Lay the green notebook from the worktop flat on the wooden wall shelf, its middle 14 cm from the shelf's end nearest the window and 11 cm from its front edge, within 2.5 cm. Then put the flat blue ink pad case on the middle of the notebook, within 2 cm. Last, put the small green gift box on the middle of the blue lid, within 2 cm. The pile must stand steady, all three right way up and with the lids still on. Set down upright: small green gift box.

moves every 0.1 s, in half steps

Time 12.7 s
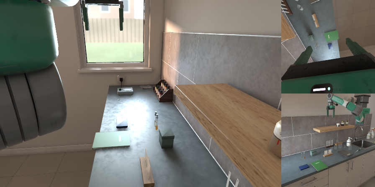C520 R468501414500600500401500488110e412482361

hold
B503500500
B510500500
B520500500
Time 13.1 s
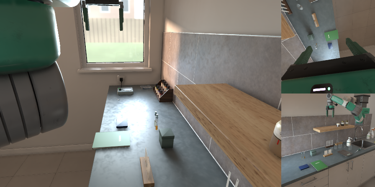C520 R467501416500600500401500488110e411482363

B530500500
B539500500
B547500500
B554500500
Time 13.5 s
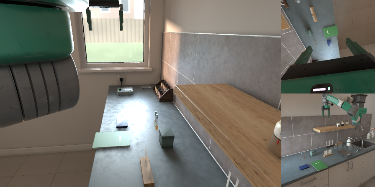C520 R466501431500600500401500488110e409482378

B560500500
B563500500
B567500500
B568500500
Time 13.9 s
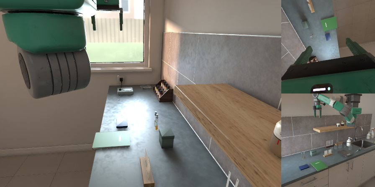C520 R462501458500600500401500488110e406482406

B568500500
B566500500
B563500501
B558500501
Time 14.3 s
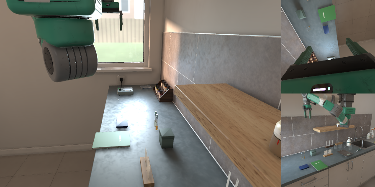C520 R458501491500600500401500488110e403482435

B551500500
B545500500
B537500500
B528499500
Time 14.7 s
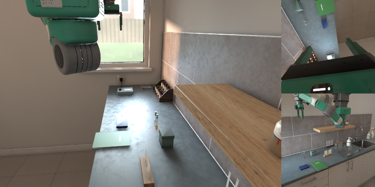C520 R456501507500600500401500488110e400482454

B518499500
B508501500
hold
hold
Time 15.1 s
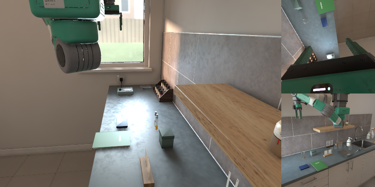C520 R456501512500600500401500488110e399482459

hold
hold
hold
R500502500499500498500
R499510498497498495500
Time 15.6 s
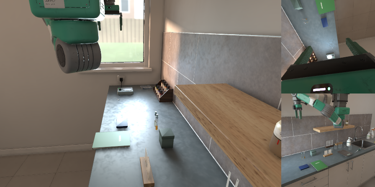C520 R456501512501600500401501488110e399482459

R498522496493496490500e484514495
R499534494489492483500e475520491
R500544491485488476500e467528488
R500552487481484467500e458538484
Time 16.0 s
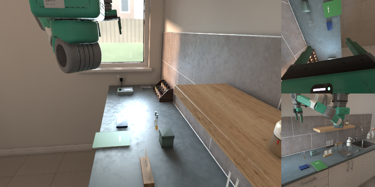C520 R455508511512599493402511482110e395486458

R502556483477480460500e449546477
R504556478471476454500e444556471
R505552475466470448500e438566460
R507542474461462439500e437572454
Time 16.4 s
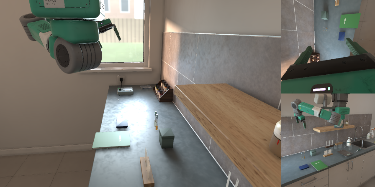C520 R456521506551583478418538457110e383497452

R506528477455454431500e432586439
R501510484448448426500e435590428
R488492495442442420500e439596414
R469478510434436413500e445608400
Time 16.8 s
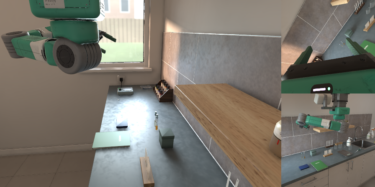C520 R456522503593534484469544416110e370515437

R443466525427434407500e456614390
R412466539421434401500e470616382
R375478550413434394500e485624372
R347500553408440390500e505622371
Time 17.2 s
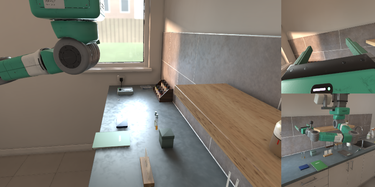C520 R435516512589468531528486405110e363539413

R326534548406448382500e525624372
R320574536405458374500e545626375
R331610518408470368500e564624381
R363640502412482363500e581618392
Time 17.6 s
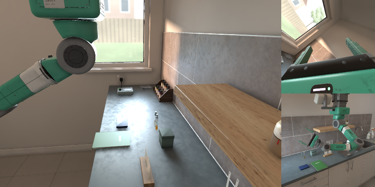C520 R399533518531450581498414448110e371563387

R413664494414494367500e590604412
R474688507413508385500e567572447
R516714518406520407500e534536482
R532722510403526422500e512514501
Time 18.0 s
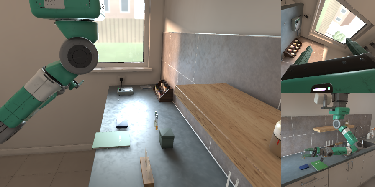C520 R395575520515497599430429508110e382577375

R534718480404524424500e509510504
R531704448404518420500e512512501
R534674423407516418500e509508500
R543636410413514419500e503504501
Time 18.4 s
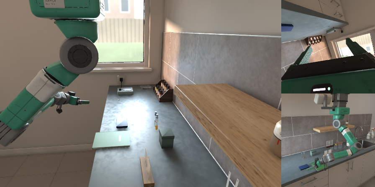C520 R403614508542543580411500546110e385580375

R551604399419514423500e501502502
R553570395425516426500e501502502
R551540399432516432500e502502504
R546518402439518435500e502504504
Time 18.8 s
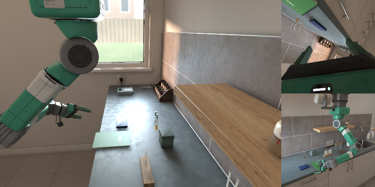C520 R414627487574546549435566537110e387581375

R537500411448518439500e502504504
R527484418452518444500e503504505
R519476424460518449500e503502505
R510472434466518457500e500502504
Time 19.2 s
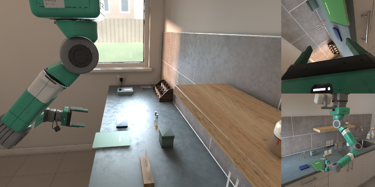C520 R419625471592527529467592519110e388582375

R504472444472518463500e500504504
R501472454478516466500
R497476461483512473500
R498480470487510480500
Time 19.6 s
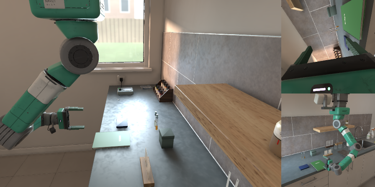C520 R420618460599505515494600504110e388583375

R497486477490508485500
R498492488494506492500
R497496495498504496500
R499498498
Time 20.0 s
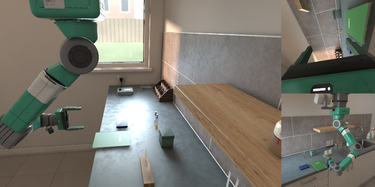C520 R419616457599500512500600500110e388583375

R500500500
hold
R500500500500500500460
R502508499500500500460
R504518500500500500460
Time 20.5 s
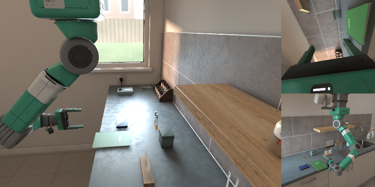C520 R419617457599500512500600500082e388583375

R507536501500500500468
R512558501
R514572502
R516580501
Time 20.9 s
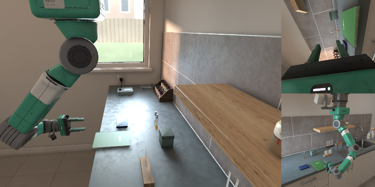C520 R421626457599500512500600500050e391587380

R516582501498500501500
R518586500
R519580501e519518549
R522570502e515514546
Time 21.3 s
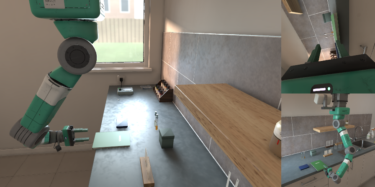C520 R425643457599499512501600500050e396592389

R527552504e517512532
R534534505e516512514
R534516505
R536506504
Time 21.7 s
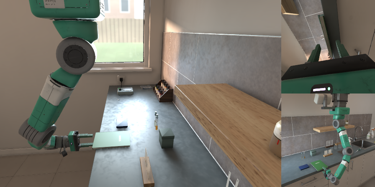C520 R432653458599500512501600500050e399595393

R529500503
R522500502
R511500503
R505500502
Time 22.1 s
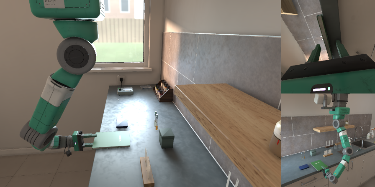C520 R437653459599500512500600500050e401596392

hold
hold
R499500498500500500460
R499500498500500500460
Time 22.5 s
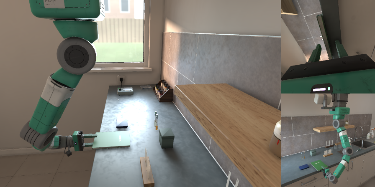C520 R437653459599500512500600499047e401596391

R500500500500500500460
R500500500500500500475
R500502500
hold
R500500500
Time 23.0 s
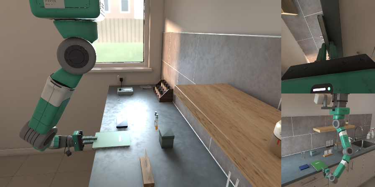C520 R437653459599500512500600500013e401596391

R500494500
R500482500
R500464500
R500454500
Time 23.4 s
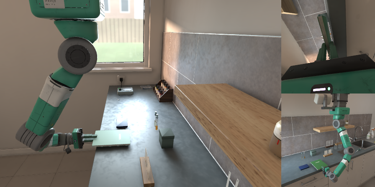C520 R437648459599502512498600499013e400595387

R500458500e491490478
R500472500e492492489
R500484500
hold
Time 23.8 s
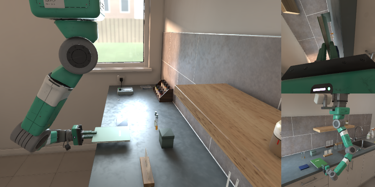C520 R437643459599501512499600499013e398593384

hold
hold
R503484501500500496500
R505466502
R509440504
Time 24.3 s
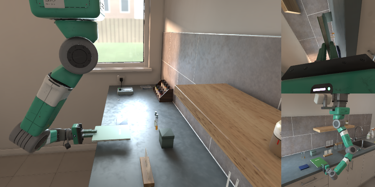C520 R437640459599501512500600499013e398593382

R514418506
R523402509e487482462
R530400509502500495500e486482469
R539400514e490486476
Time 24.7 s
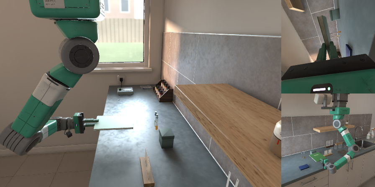C520 R441624460599501512499600499013e395589374

R547402516e496490484
R552408518e498496492
R558412519e498500501
R566418522e499504512
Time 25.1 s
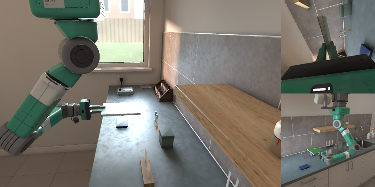C520 R453602464599500512500600499013e394587372

R569422525e501506520
R572428525e503510528
R575430526e503514537
R577432527e505516545
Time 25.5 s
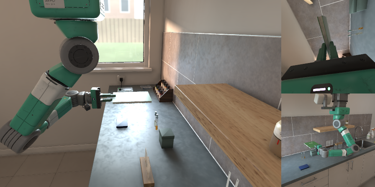C520 R468587469599500512500600499013e394588377

R579436526e506516551
R580436528e508516559
R580438528e512516566
R582436527e516514573
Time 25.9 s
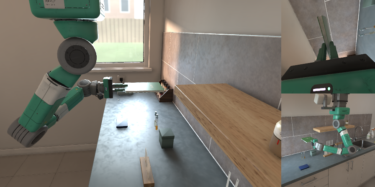C520 R485574475599501512500600499013e394591389

R585436528e519512580
R583436529e520510586
R583434529e522504594
R583434529e523496601
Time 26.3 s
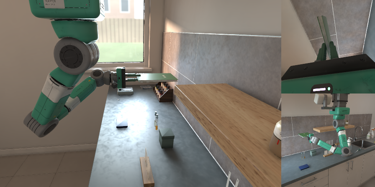C520 R502561481599501512500600499013e397592408

R579434526e523486601
R577434525e524478602
R571438524e523472596
R552452518e520476573
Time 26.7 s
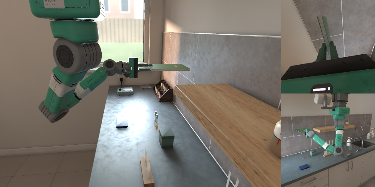C520 R518548486599500512500600499013e400586430

R533468512e517484545
R515484508e513496520
Re509502504
R501498502
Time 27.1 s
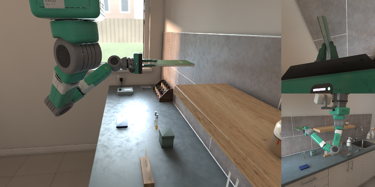C520 R523543487599500512500600499013e402584436

hold
B499500500
B495500500
B486500500
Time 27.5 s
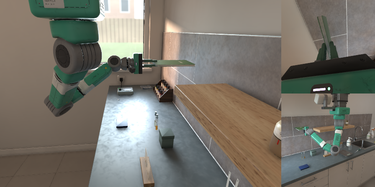C520 R523543486599500512500600500013e402584435

B476500500
B467500500
B459500500
B451500500
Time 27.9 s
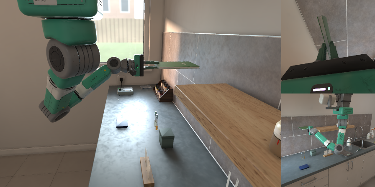C520 R525543473599500512500600500013e404584422

B445500500
B439500500
B436500500
B433500500
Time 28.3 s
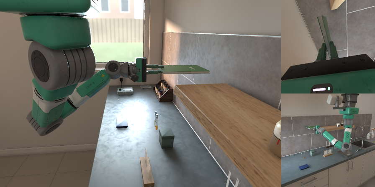C520 R528543444599500512500600500013e407584396

B431500500
B432500500
B434500500
B438500500
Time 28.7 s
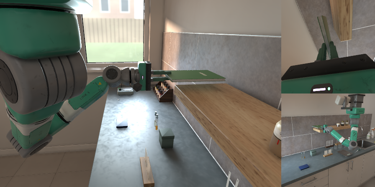C520 R531544418599500512500600500013e410584367

B442500500
B447501500
B455501500
B463500500
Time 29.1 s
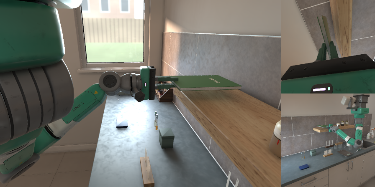C520 R534544394599500512500600499013e413584343

B471499500
B481500500
B490501500
hold
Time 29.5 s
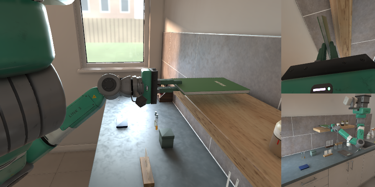C520 R535544385599500512500600500013e414584334

hold
hold
hold
R500500500
R503504501
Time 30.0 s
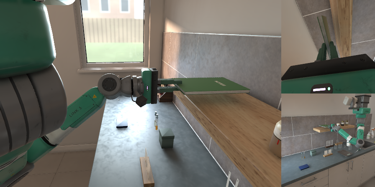C520 R535544386599500512500600500013e414584334

R505508502
R511518503501502497500
R513526504
R513528504
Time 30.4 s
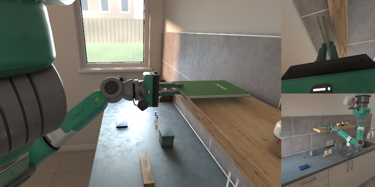C520 R536547386599500511500600500013e416586333

R511526503
R505520502502502499500
R503516501
R501510502499500498500
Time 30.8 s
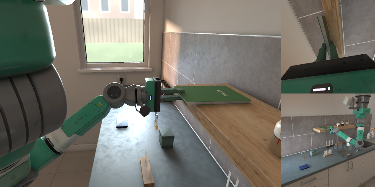C520 R538552387600500510500600501013e418588332

R502506499
R500502500
R500502500500500500500
hold
hold
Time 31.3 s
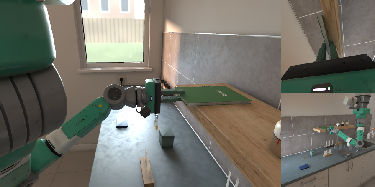C520 R538553387599499510501600500013e419589331

R500502500501500502523
hold
R500502500
hold
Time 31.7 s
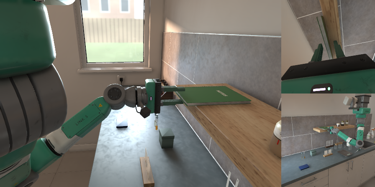C520 R538553387599500510500600500036e418589331

R496500500
R490500498
R482500496
R471500493e484498482
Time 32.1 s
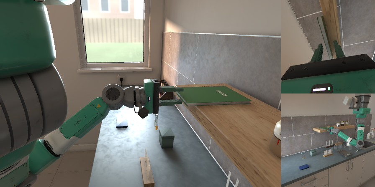C520 R537553386599500510500600501036e417589329

R468500494
R475500495
R487500496
hold
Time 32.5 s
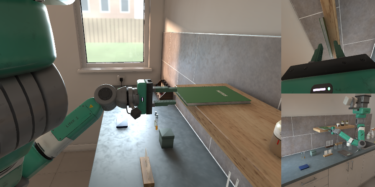C520 R531553385599500510500600500036e415589326

hold
hold
hold
R503496501500500500464
R504494500
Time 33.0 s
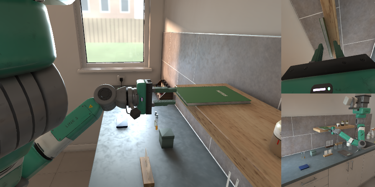C520 R531553385599500510500600500023e415589326

R507492501
R511490499500498500500
R515490499
R518494500
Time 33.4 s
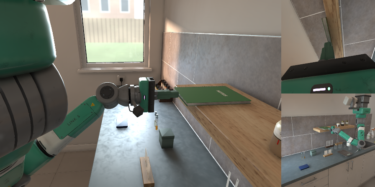C520 R533551385599500511500600500000e415588328

R524498503
R528500506
R531500504
R530500502
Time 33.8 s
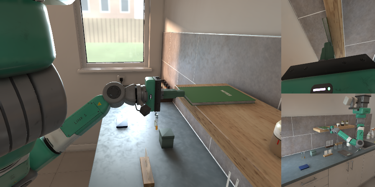C520 R539551386599500511500600500000e418588332

R524500503
hold
R487500498e487496493
R464500496
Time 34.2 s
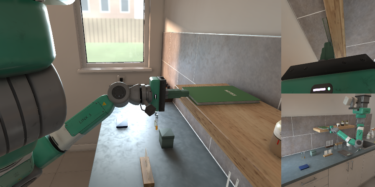C520 R542551386599500511500600500000e418587334

R447500494
R443500494
R453500493
R470500495
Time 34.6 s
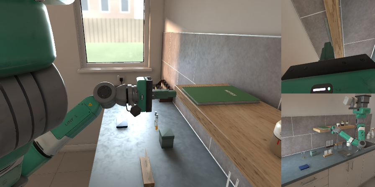C520 R530551385599500511500600500000e414588326

R487500498
R496500500
hold
hold
B503500500
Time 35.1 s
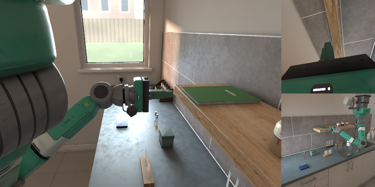C520 R528551384599500511500600500000e413589324

B511499500
B523499500
B535500500
B546501500
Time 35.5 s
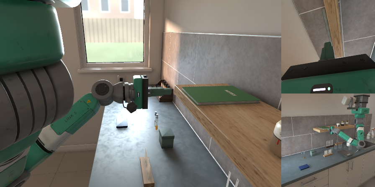C520 R528551393599500511500600500000e412589333

B554500499
B559499499
B563500499
B564500500
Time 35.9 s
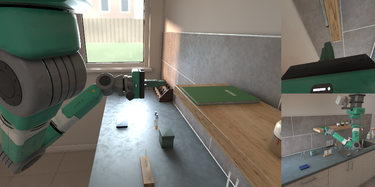C520 R525551418599500511500600500000e409589358

B564500500
B561500500
B555500499
B547500499
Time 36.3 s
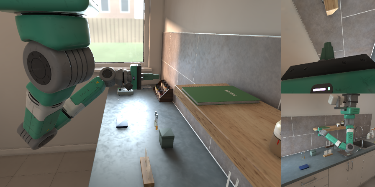C520 R522551442599500511500600500000e406589385

B537500500
B526500500
B514500500
hold
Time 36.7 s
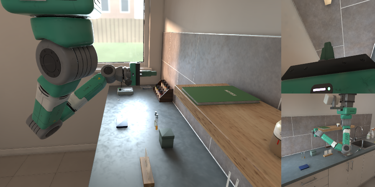C520 R520551457599500511500600501000e405589397

hold
R494510505500500504540 B500500500
R487522514499500512540
R477538525497500520540
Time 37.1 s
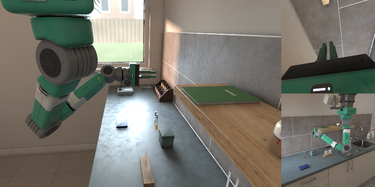C520 R519552458599502511498600500010e403587398

R468554535496500527540
R461564541495500534540
R458568545496500536540e462448531
R456568546496500536530
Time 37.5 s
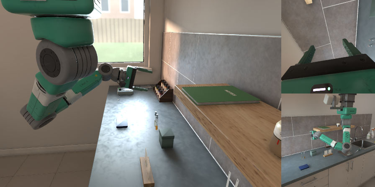C520 R511566466596526510474597497100e397579403

R456566546496500536500
R456566546496498536500
R454566547497498538500
R454564542494500537500
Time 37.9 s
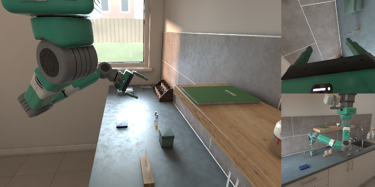C520 R502580476586550509451587495110e392570410

R453564545494500537500e490446541
R453566545497500538500
R453566545497500538500
R454568542496498536500
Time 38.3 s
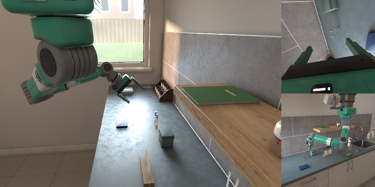C520 R492594485570571507429570493110e392560418

R454568542496498536500
R453570540495500539500e519462544
R455570539495500539500e524462546
R455570539497498538500e529470543
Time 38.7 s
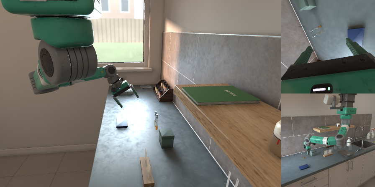C520 R483609494549587505413549490110e396553427

R458572536497498538500e537480541
R460574535497500538500e544484540
R462574531496500536500e548488540
R465574528496500536500
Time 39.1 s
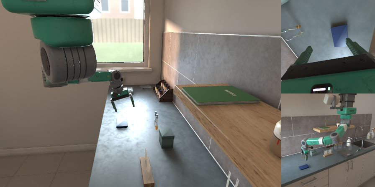C520 R475622501527596503404528489110e405550435

R468574526496500536500
R474572520498500530500
R482566514499500523500
R489548506498500514500
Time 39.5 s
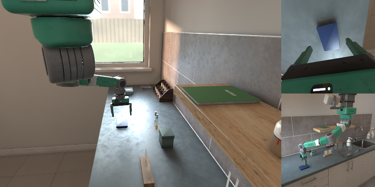C520 R468639506503600500401503489110e417552441

R497530504501500506500
R498514501
hold
hold
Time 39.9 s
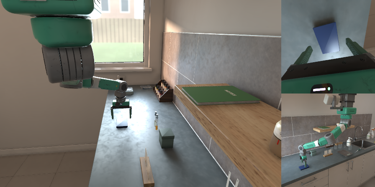C520 R468643506500600500401500489110e419554442

hold
R500508500
R500518500e509502504
R502530499
R502538499
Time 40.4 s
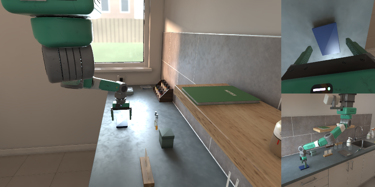C520 R468647507500600500401500489110e421554442

R501538497
R499530498
R498520501
R501512502
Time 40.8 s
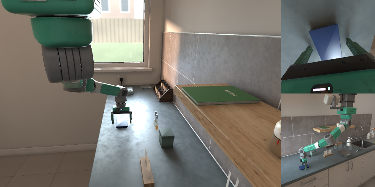C520 R468653506500600500401500489110e423558441

R501504502
hold
hold
R500500500500498500460
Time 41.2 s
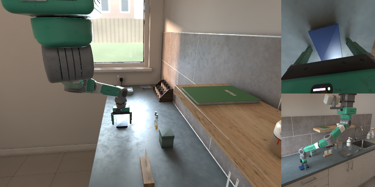C520 R468654506500600500401500489109e424558441

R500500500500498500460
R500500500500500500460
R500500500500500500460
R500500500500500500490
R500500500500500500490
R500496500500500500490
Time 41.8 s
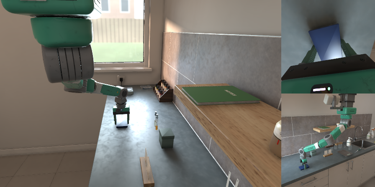C520 R468654506500600500401500488075e424559441

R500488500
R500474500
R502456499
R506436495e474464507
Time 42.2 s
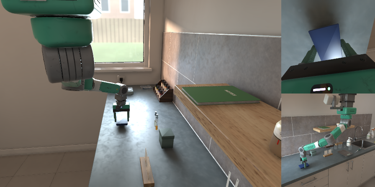C520 R468647506500600500401500488076e421556441

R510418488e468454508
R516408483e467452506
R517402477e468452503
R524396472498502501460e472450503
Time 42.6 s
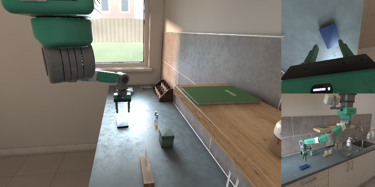C520 R471630503500600501401500488065e414546442

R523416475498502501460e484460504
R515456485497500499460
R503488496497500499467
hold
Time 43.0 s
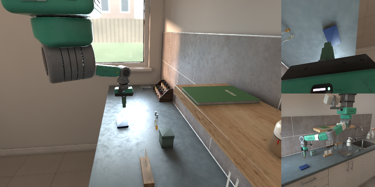C520 R474618500500600500401500489000e411541442

R500500500500500500540
R498506501500498500540
R496516505500498500540
R493534508500496500540
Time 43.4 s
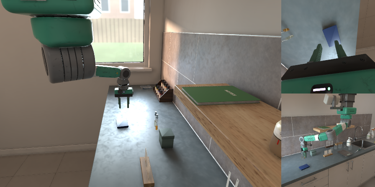C520 R473621500500600500401500488052e411542442

R489554513500492500540
R484568517500490500540
R482572518500490500529e520532499
R482574518500490500500e521528498
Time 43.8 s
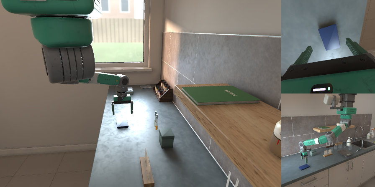C520 R470635504500600499402500481110e415549442

R484570517503490501500
R489568510
R494560505500496500500
R497550504500498500500
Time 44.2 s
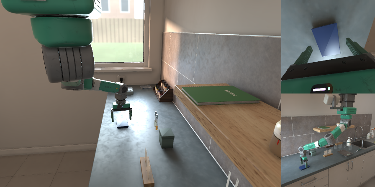C520 R468649506500600499403500476110e421555441

R501538502
R500526500
R498516501
R500508500
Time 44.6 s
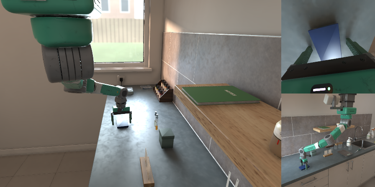C520 R468654506500600500403500477110e424559441

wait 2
R500500500500500500460
R501500502500500500460
R501500502500500500460
R500500500
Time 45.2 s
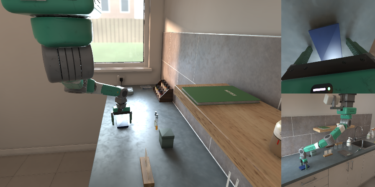C520 R468654506500600500403500477109e424559441

R499500498500500500460
R500500500500500500460
R500500500500500500490
R500496500500500500490
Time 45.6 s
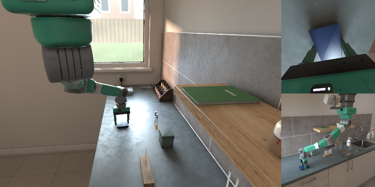C520 R468654506500600500403500477075e424559441

R500488500500500500490
R500472500
R502454499e478472505
R504434495e471462506
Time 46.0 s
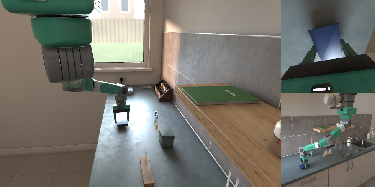C520 R468648506500600500403500477075e421556441

R511418490e469458505
R517406484500502500500e469456505
R521402480e471452504
R525400475497502499500e475450504
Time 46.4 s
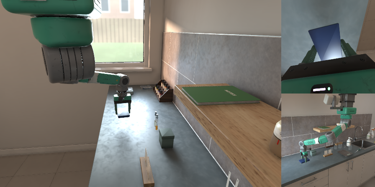C520 R471630503500600501403500478075e414547442

R528398472497502499500e480450506
R532402467e489452508
R536402465498502501500
R541404463
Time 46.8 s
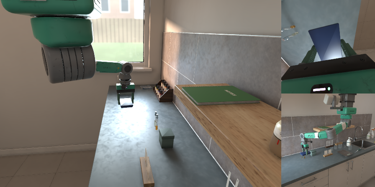C520 R478609496500600500402500479075e410536443

R544406459500502500500
R547412455499502498500e505458509
R549414452497504499500e510456511
R550418449e518460513
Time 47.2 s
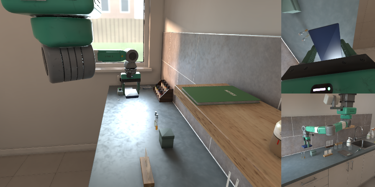C520 R486592488500600501402500480075e411528445

R554420447e524460515
R556424443500502500500e526458516
R560426442
R561430439
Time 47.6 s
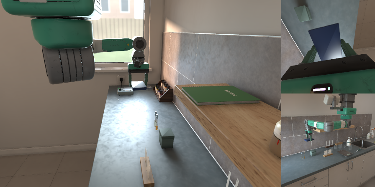C520 R498573475500600501402500482075e416519448

R561434436497502499500
R563436435
R564440433498504501500e553460515
R567444429
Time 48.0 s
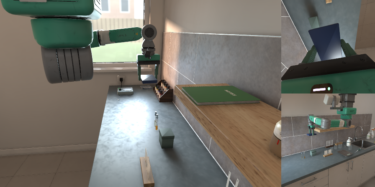C520 R510562463500600500401500483075e426512451

R567450429500502500500
R567452426499502498500
R567454426
R569458425499502498500e576464503
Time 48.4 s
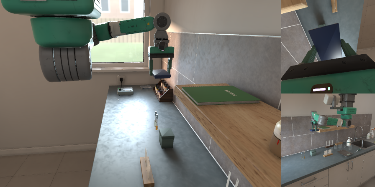C520 R525550446500600500401500485075e440505453

R567462424
R567466422500504500500
R567470422
R569472421
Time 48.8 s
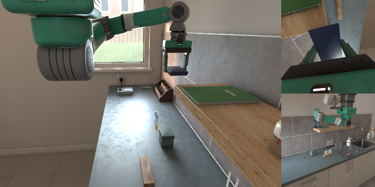C520 R538543431500600501401500486075e458498452

R566476423499502498500
R566480418e583476477
R566484416499502498500e586474471
R567488413500502500500
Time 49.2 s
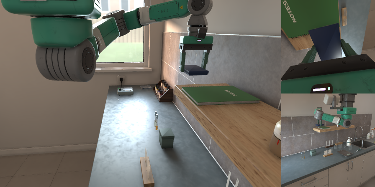C520 R554538412500600501401500488075e476493447

R566490411
R560498417499502498500
R553506425
R539518446499502498500
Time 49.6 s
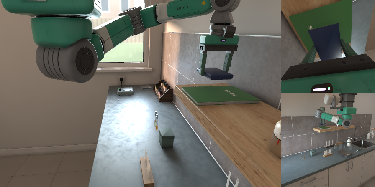C520 R565537396500600500401500489075e494492439

R524530467e530506484
R509534486
R503526496
R500514500
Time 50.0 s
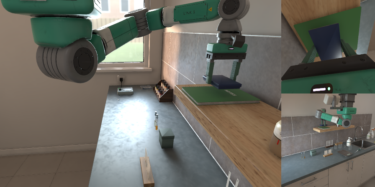C520 R570543390500600500401500489075e498494438

R500506500
hold
hold
hold
R498504501
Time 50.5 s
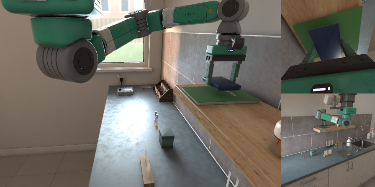C520 R570544390500600500401500489075e498494438

R496510500
R496518500
R495522498
R496522500
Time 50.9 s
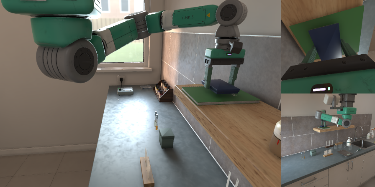C520 R569547390500600500401500489075e498496439

R496518502
R498512501
R500506500
hold
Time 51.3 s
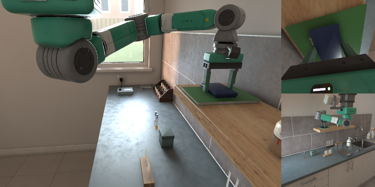C520 R568551390500600500401500489075e497498439

hold
R500502500500500500535
hold
hold
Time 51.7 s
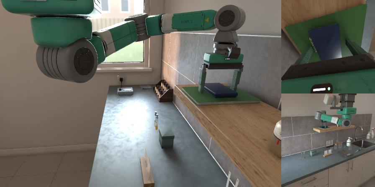C520 R568551390500600500401500489110e497498439

hold
R500494500
R500486500
R500472500
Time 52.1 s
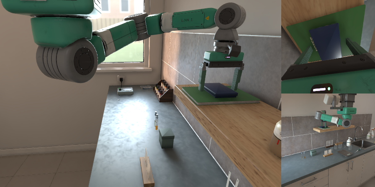C520 R568549390500600500401500489110e497497439

R497456504
R492452520
R485460544e468480512
R474478568e451490523
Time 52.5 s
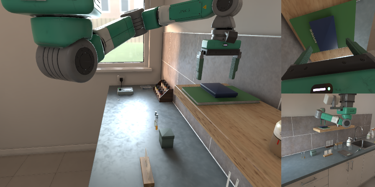C520 R566540396500600500401500489110e494493440

R468494589e435500532
R463508598
R462516599
R462524596
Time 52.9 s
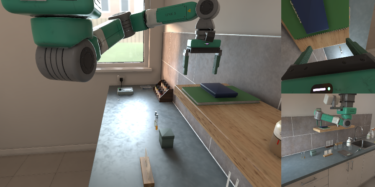C520 R559541414500600500401500489110e480496447

R462532596
R464540591e443524521
R463550589e444526518
R467560583e449532515
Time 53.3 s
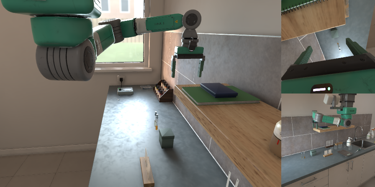C520 R551551436500600500401500490110e468502452

R467570576500498500500e453540513
R470576568e463540511
R470584559
R473590548
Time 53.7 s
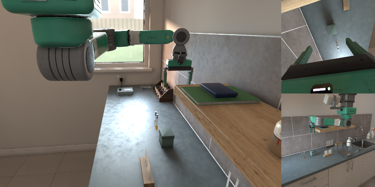C520 R544568450500600499401500489110e459511454

R476598540
R481602528e480548504
R482604518502498499500
R487606509
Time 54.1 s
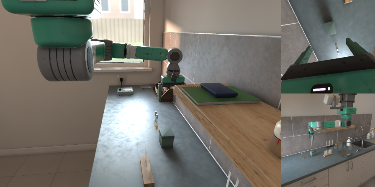C520 R541587455500600499401500488110e454522455

R487606500e494554497
R490606494e497550495
R492608489e501554493
R496602484e504554491
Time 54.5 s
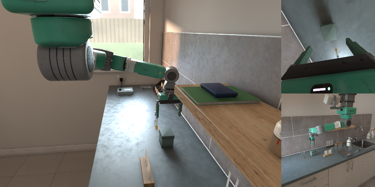C520 R538610454500600500401500488110e454534454

R496592484e509548491
R498572488
R498546492
R499522498
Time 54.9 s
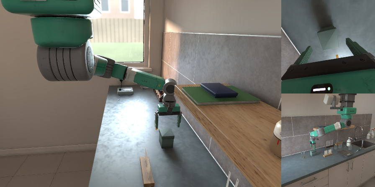C520 R538626452500600500401500488110e455542452

R500508500
hold
hold
R500506500
R500516500
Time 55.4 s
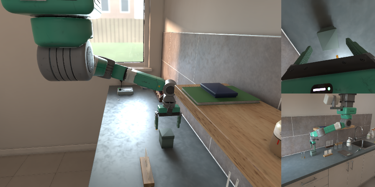C520 R538627452500600500401500488110e455543452

R500528500
R498540501
R498548501e510522493
R498550501e510520493
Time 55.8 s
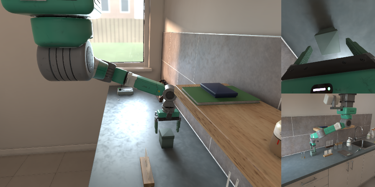C520 R538635452500600500401500488110e456547450

R501548502
R497544499
R500534500
R500524500
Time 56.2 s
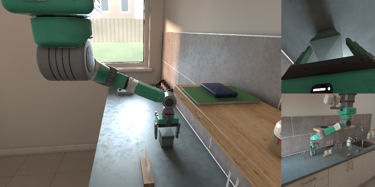C520 R537644452500600500401500488110e458552449

R500516500
R500510500
hold
hold
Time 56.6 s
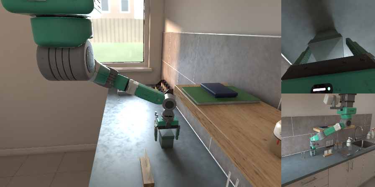C520 R538647452500600500401500488110e458554448

hold
R500500500500500500460
R500500500500500500460
R500500500500500500460
R500500500500500500460
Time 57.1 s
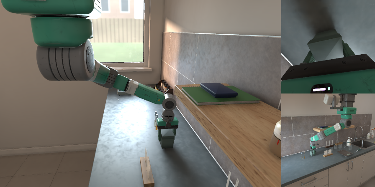C520 R538647452500600500401500488069e458553448

R500500500500500500490
R500500500500500500490
R500496500500500500490
R500490500
R500476500
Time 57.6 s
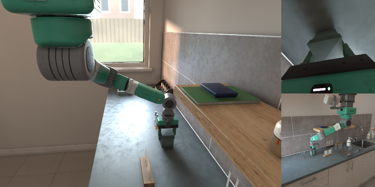C520 R537645452500600500401500488069e458553448

R501458502e497472511
R503436505e494462514
R506418511e492456515
R507406510e495450516
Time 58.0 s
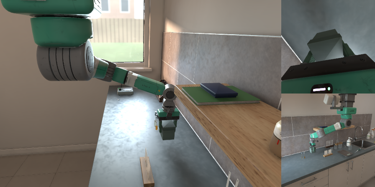C520 R538631453501600500401501488069e456546451

R509396513e497446515
R511394512e498446513
R510396511e501444511
R511396508e505444509
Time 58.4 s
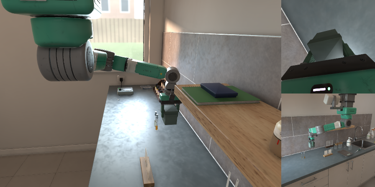C520 R540611455501600500401501488069e455534454

R512394505e505448506
R513394500e509448504
R514394497e511442503
R515396494
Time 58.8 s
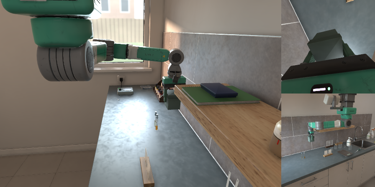C520 R543586456500600500401500488069e456522455

R515394490
R516394483
R519396476e522444495
R520400469e528440492
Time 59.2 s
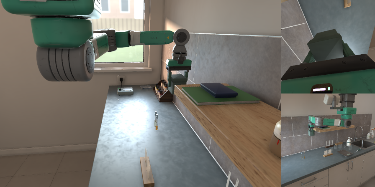C520 R547563451500600500401500488069e459511454

R521404462
R522408452500502500500
R525412444
R526422432e541452483
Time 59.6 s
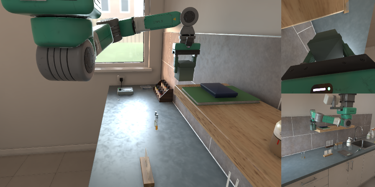C520 R551546442501600501401501489069e465501452

R526432425e542454480
R527442418e543462479
R528450411e550470478
R530460407e552468475
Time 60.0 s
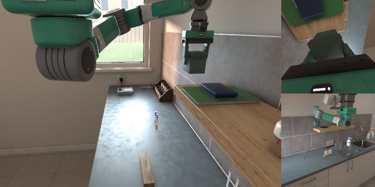C520 R557532423500600501401500489069e475492448

R531468405
R532476402498502501500
R532480402
R533486404
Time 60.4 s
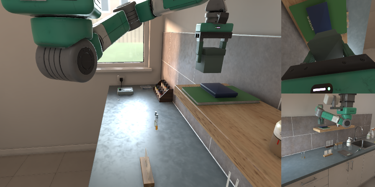C520 R564527402500600500401500490069e487488441

R531496414e554484465
R524510433
R514524461
R507530483
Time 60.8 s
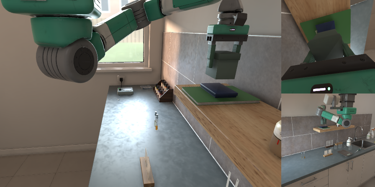C520 R568529390500600500401500490069e496486436

R502526495
R502516499
hold
hold
hold
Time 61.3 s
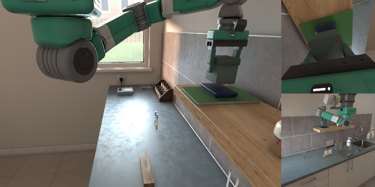C520 R569533390500600500401500490069e497488436

R500506500
R500512500
R500518500
R500522500
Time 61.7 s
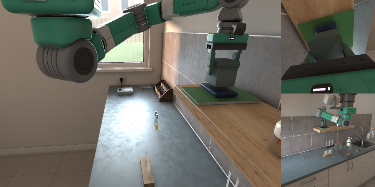C520 R569535390500600500401500490069e497489437

R500522500
R500518500
R500512500
R500506500
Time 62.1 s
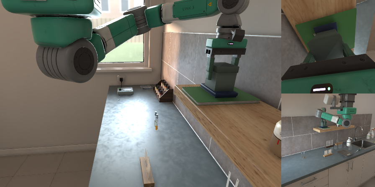C520 R569539390500600500401500490069e497491437

R500502500
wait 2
R500502500500500500540
R500502500500500500540
R500502500500500500531
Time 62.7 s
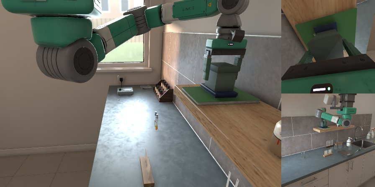C520 R569540390500600500401500490101e497492437

R500500500
hold
hold
R499494503
R499486507
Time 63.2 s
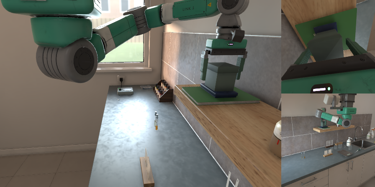C520 R569540390500600500401500490110e497491437

R498470514e490480498
R498452522
R492444531
R483444541
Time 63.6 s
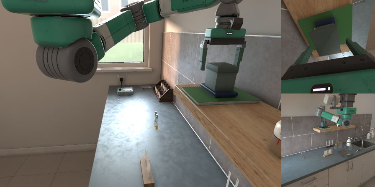C520 R568530394500600500401500490110e494487437

R472450553
R460458566
R450466573
R449470574e435494523
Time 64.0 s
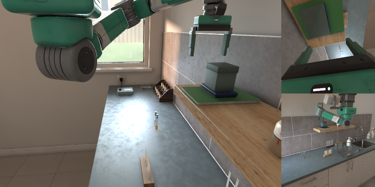C520 R560521407500600500401500490110e483485442

R455476564e443492516
R468484546
R482490525
hold
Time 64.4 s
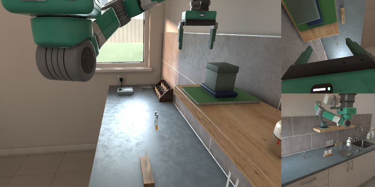C520 R553517418500600500401500490110e474484445

R499500503
hold
hold
hold
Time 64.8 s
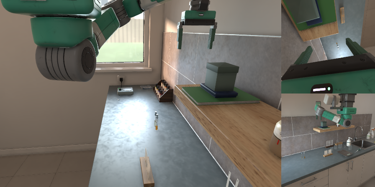C520 R553517418500600500401500490110e474484445

hold
hold
hold
hold
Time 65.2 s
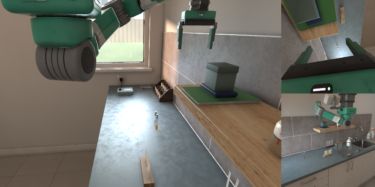C520 R553517418500600500401500490110e474484445

done
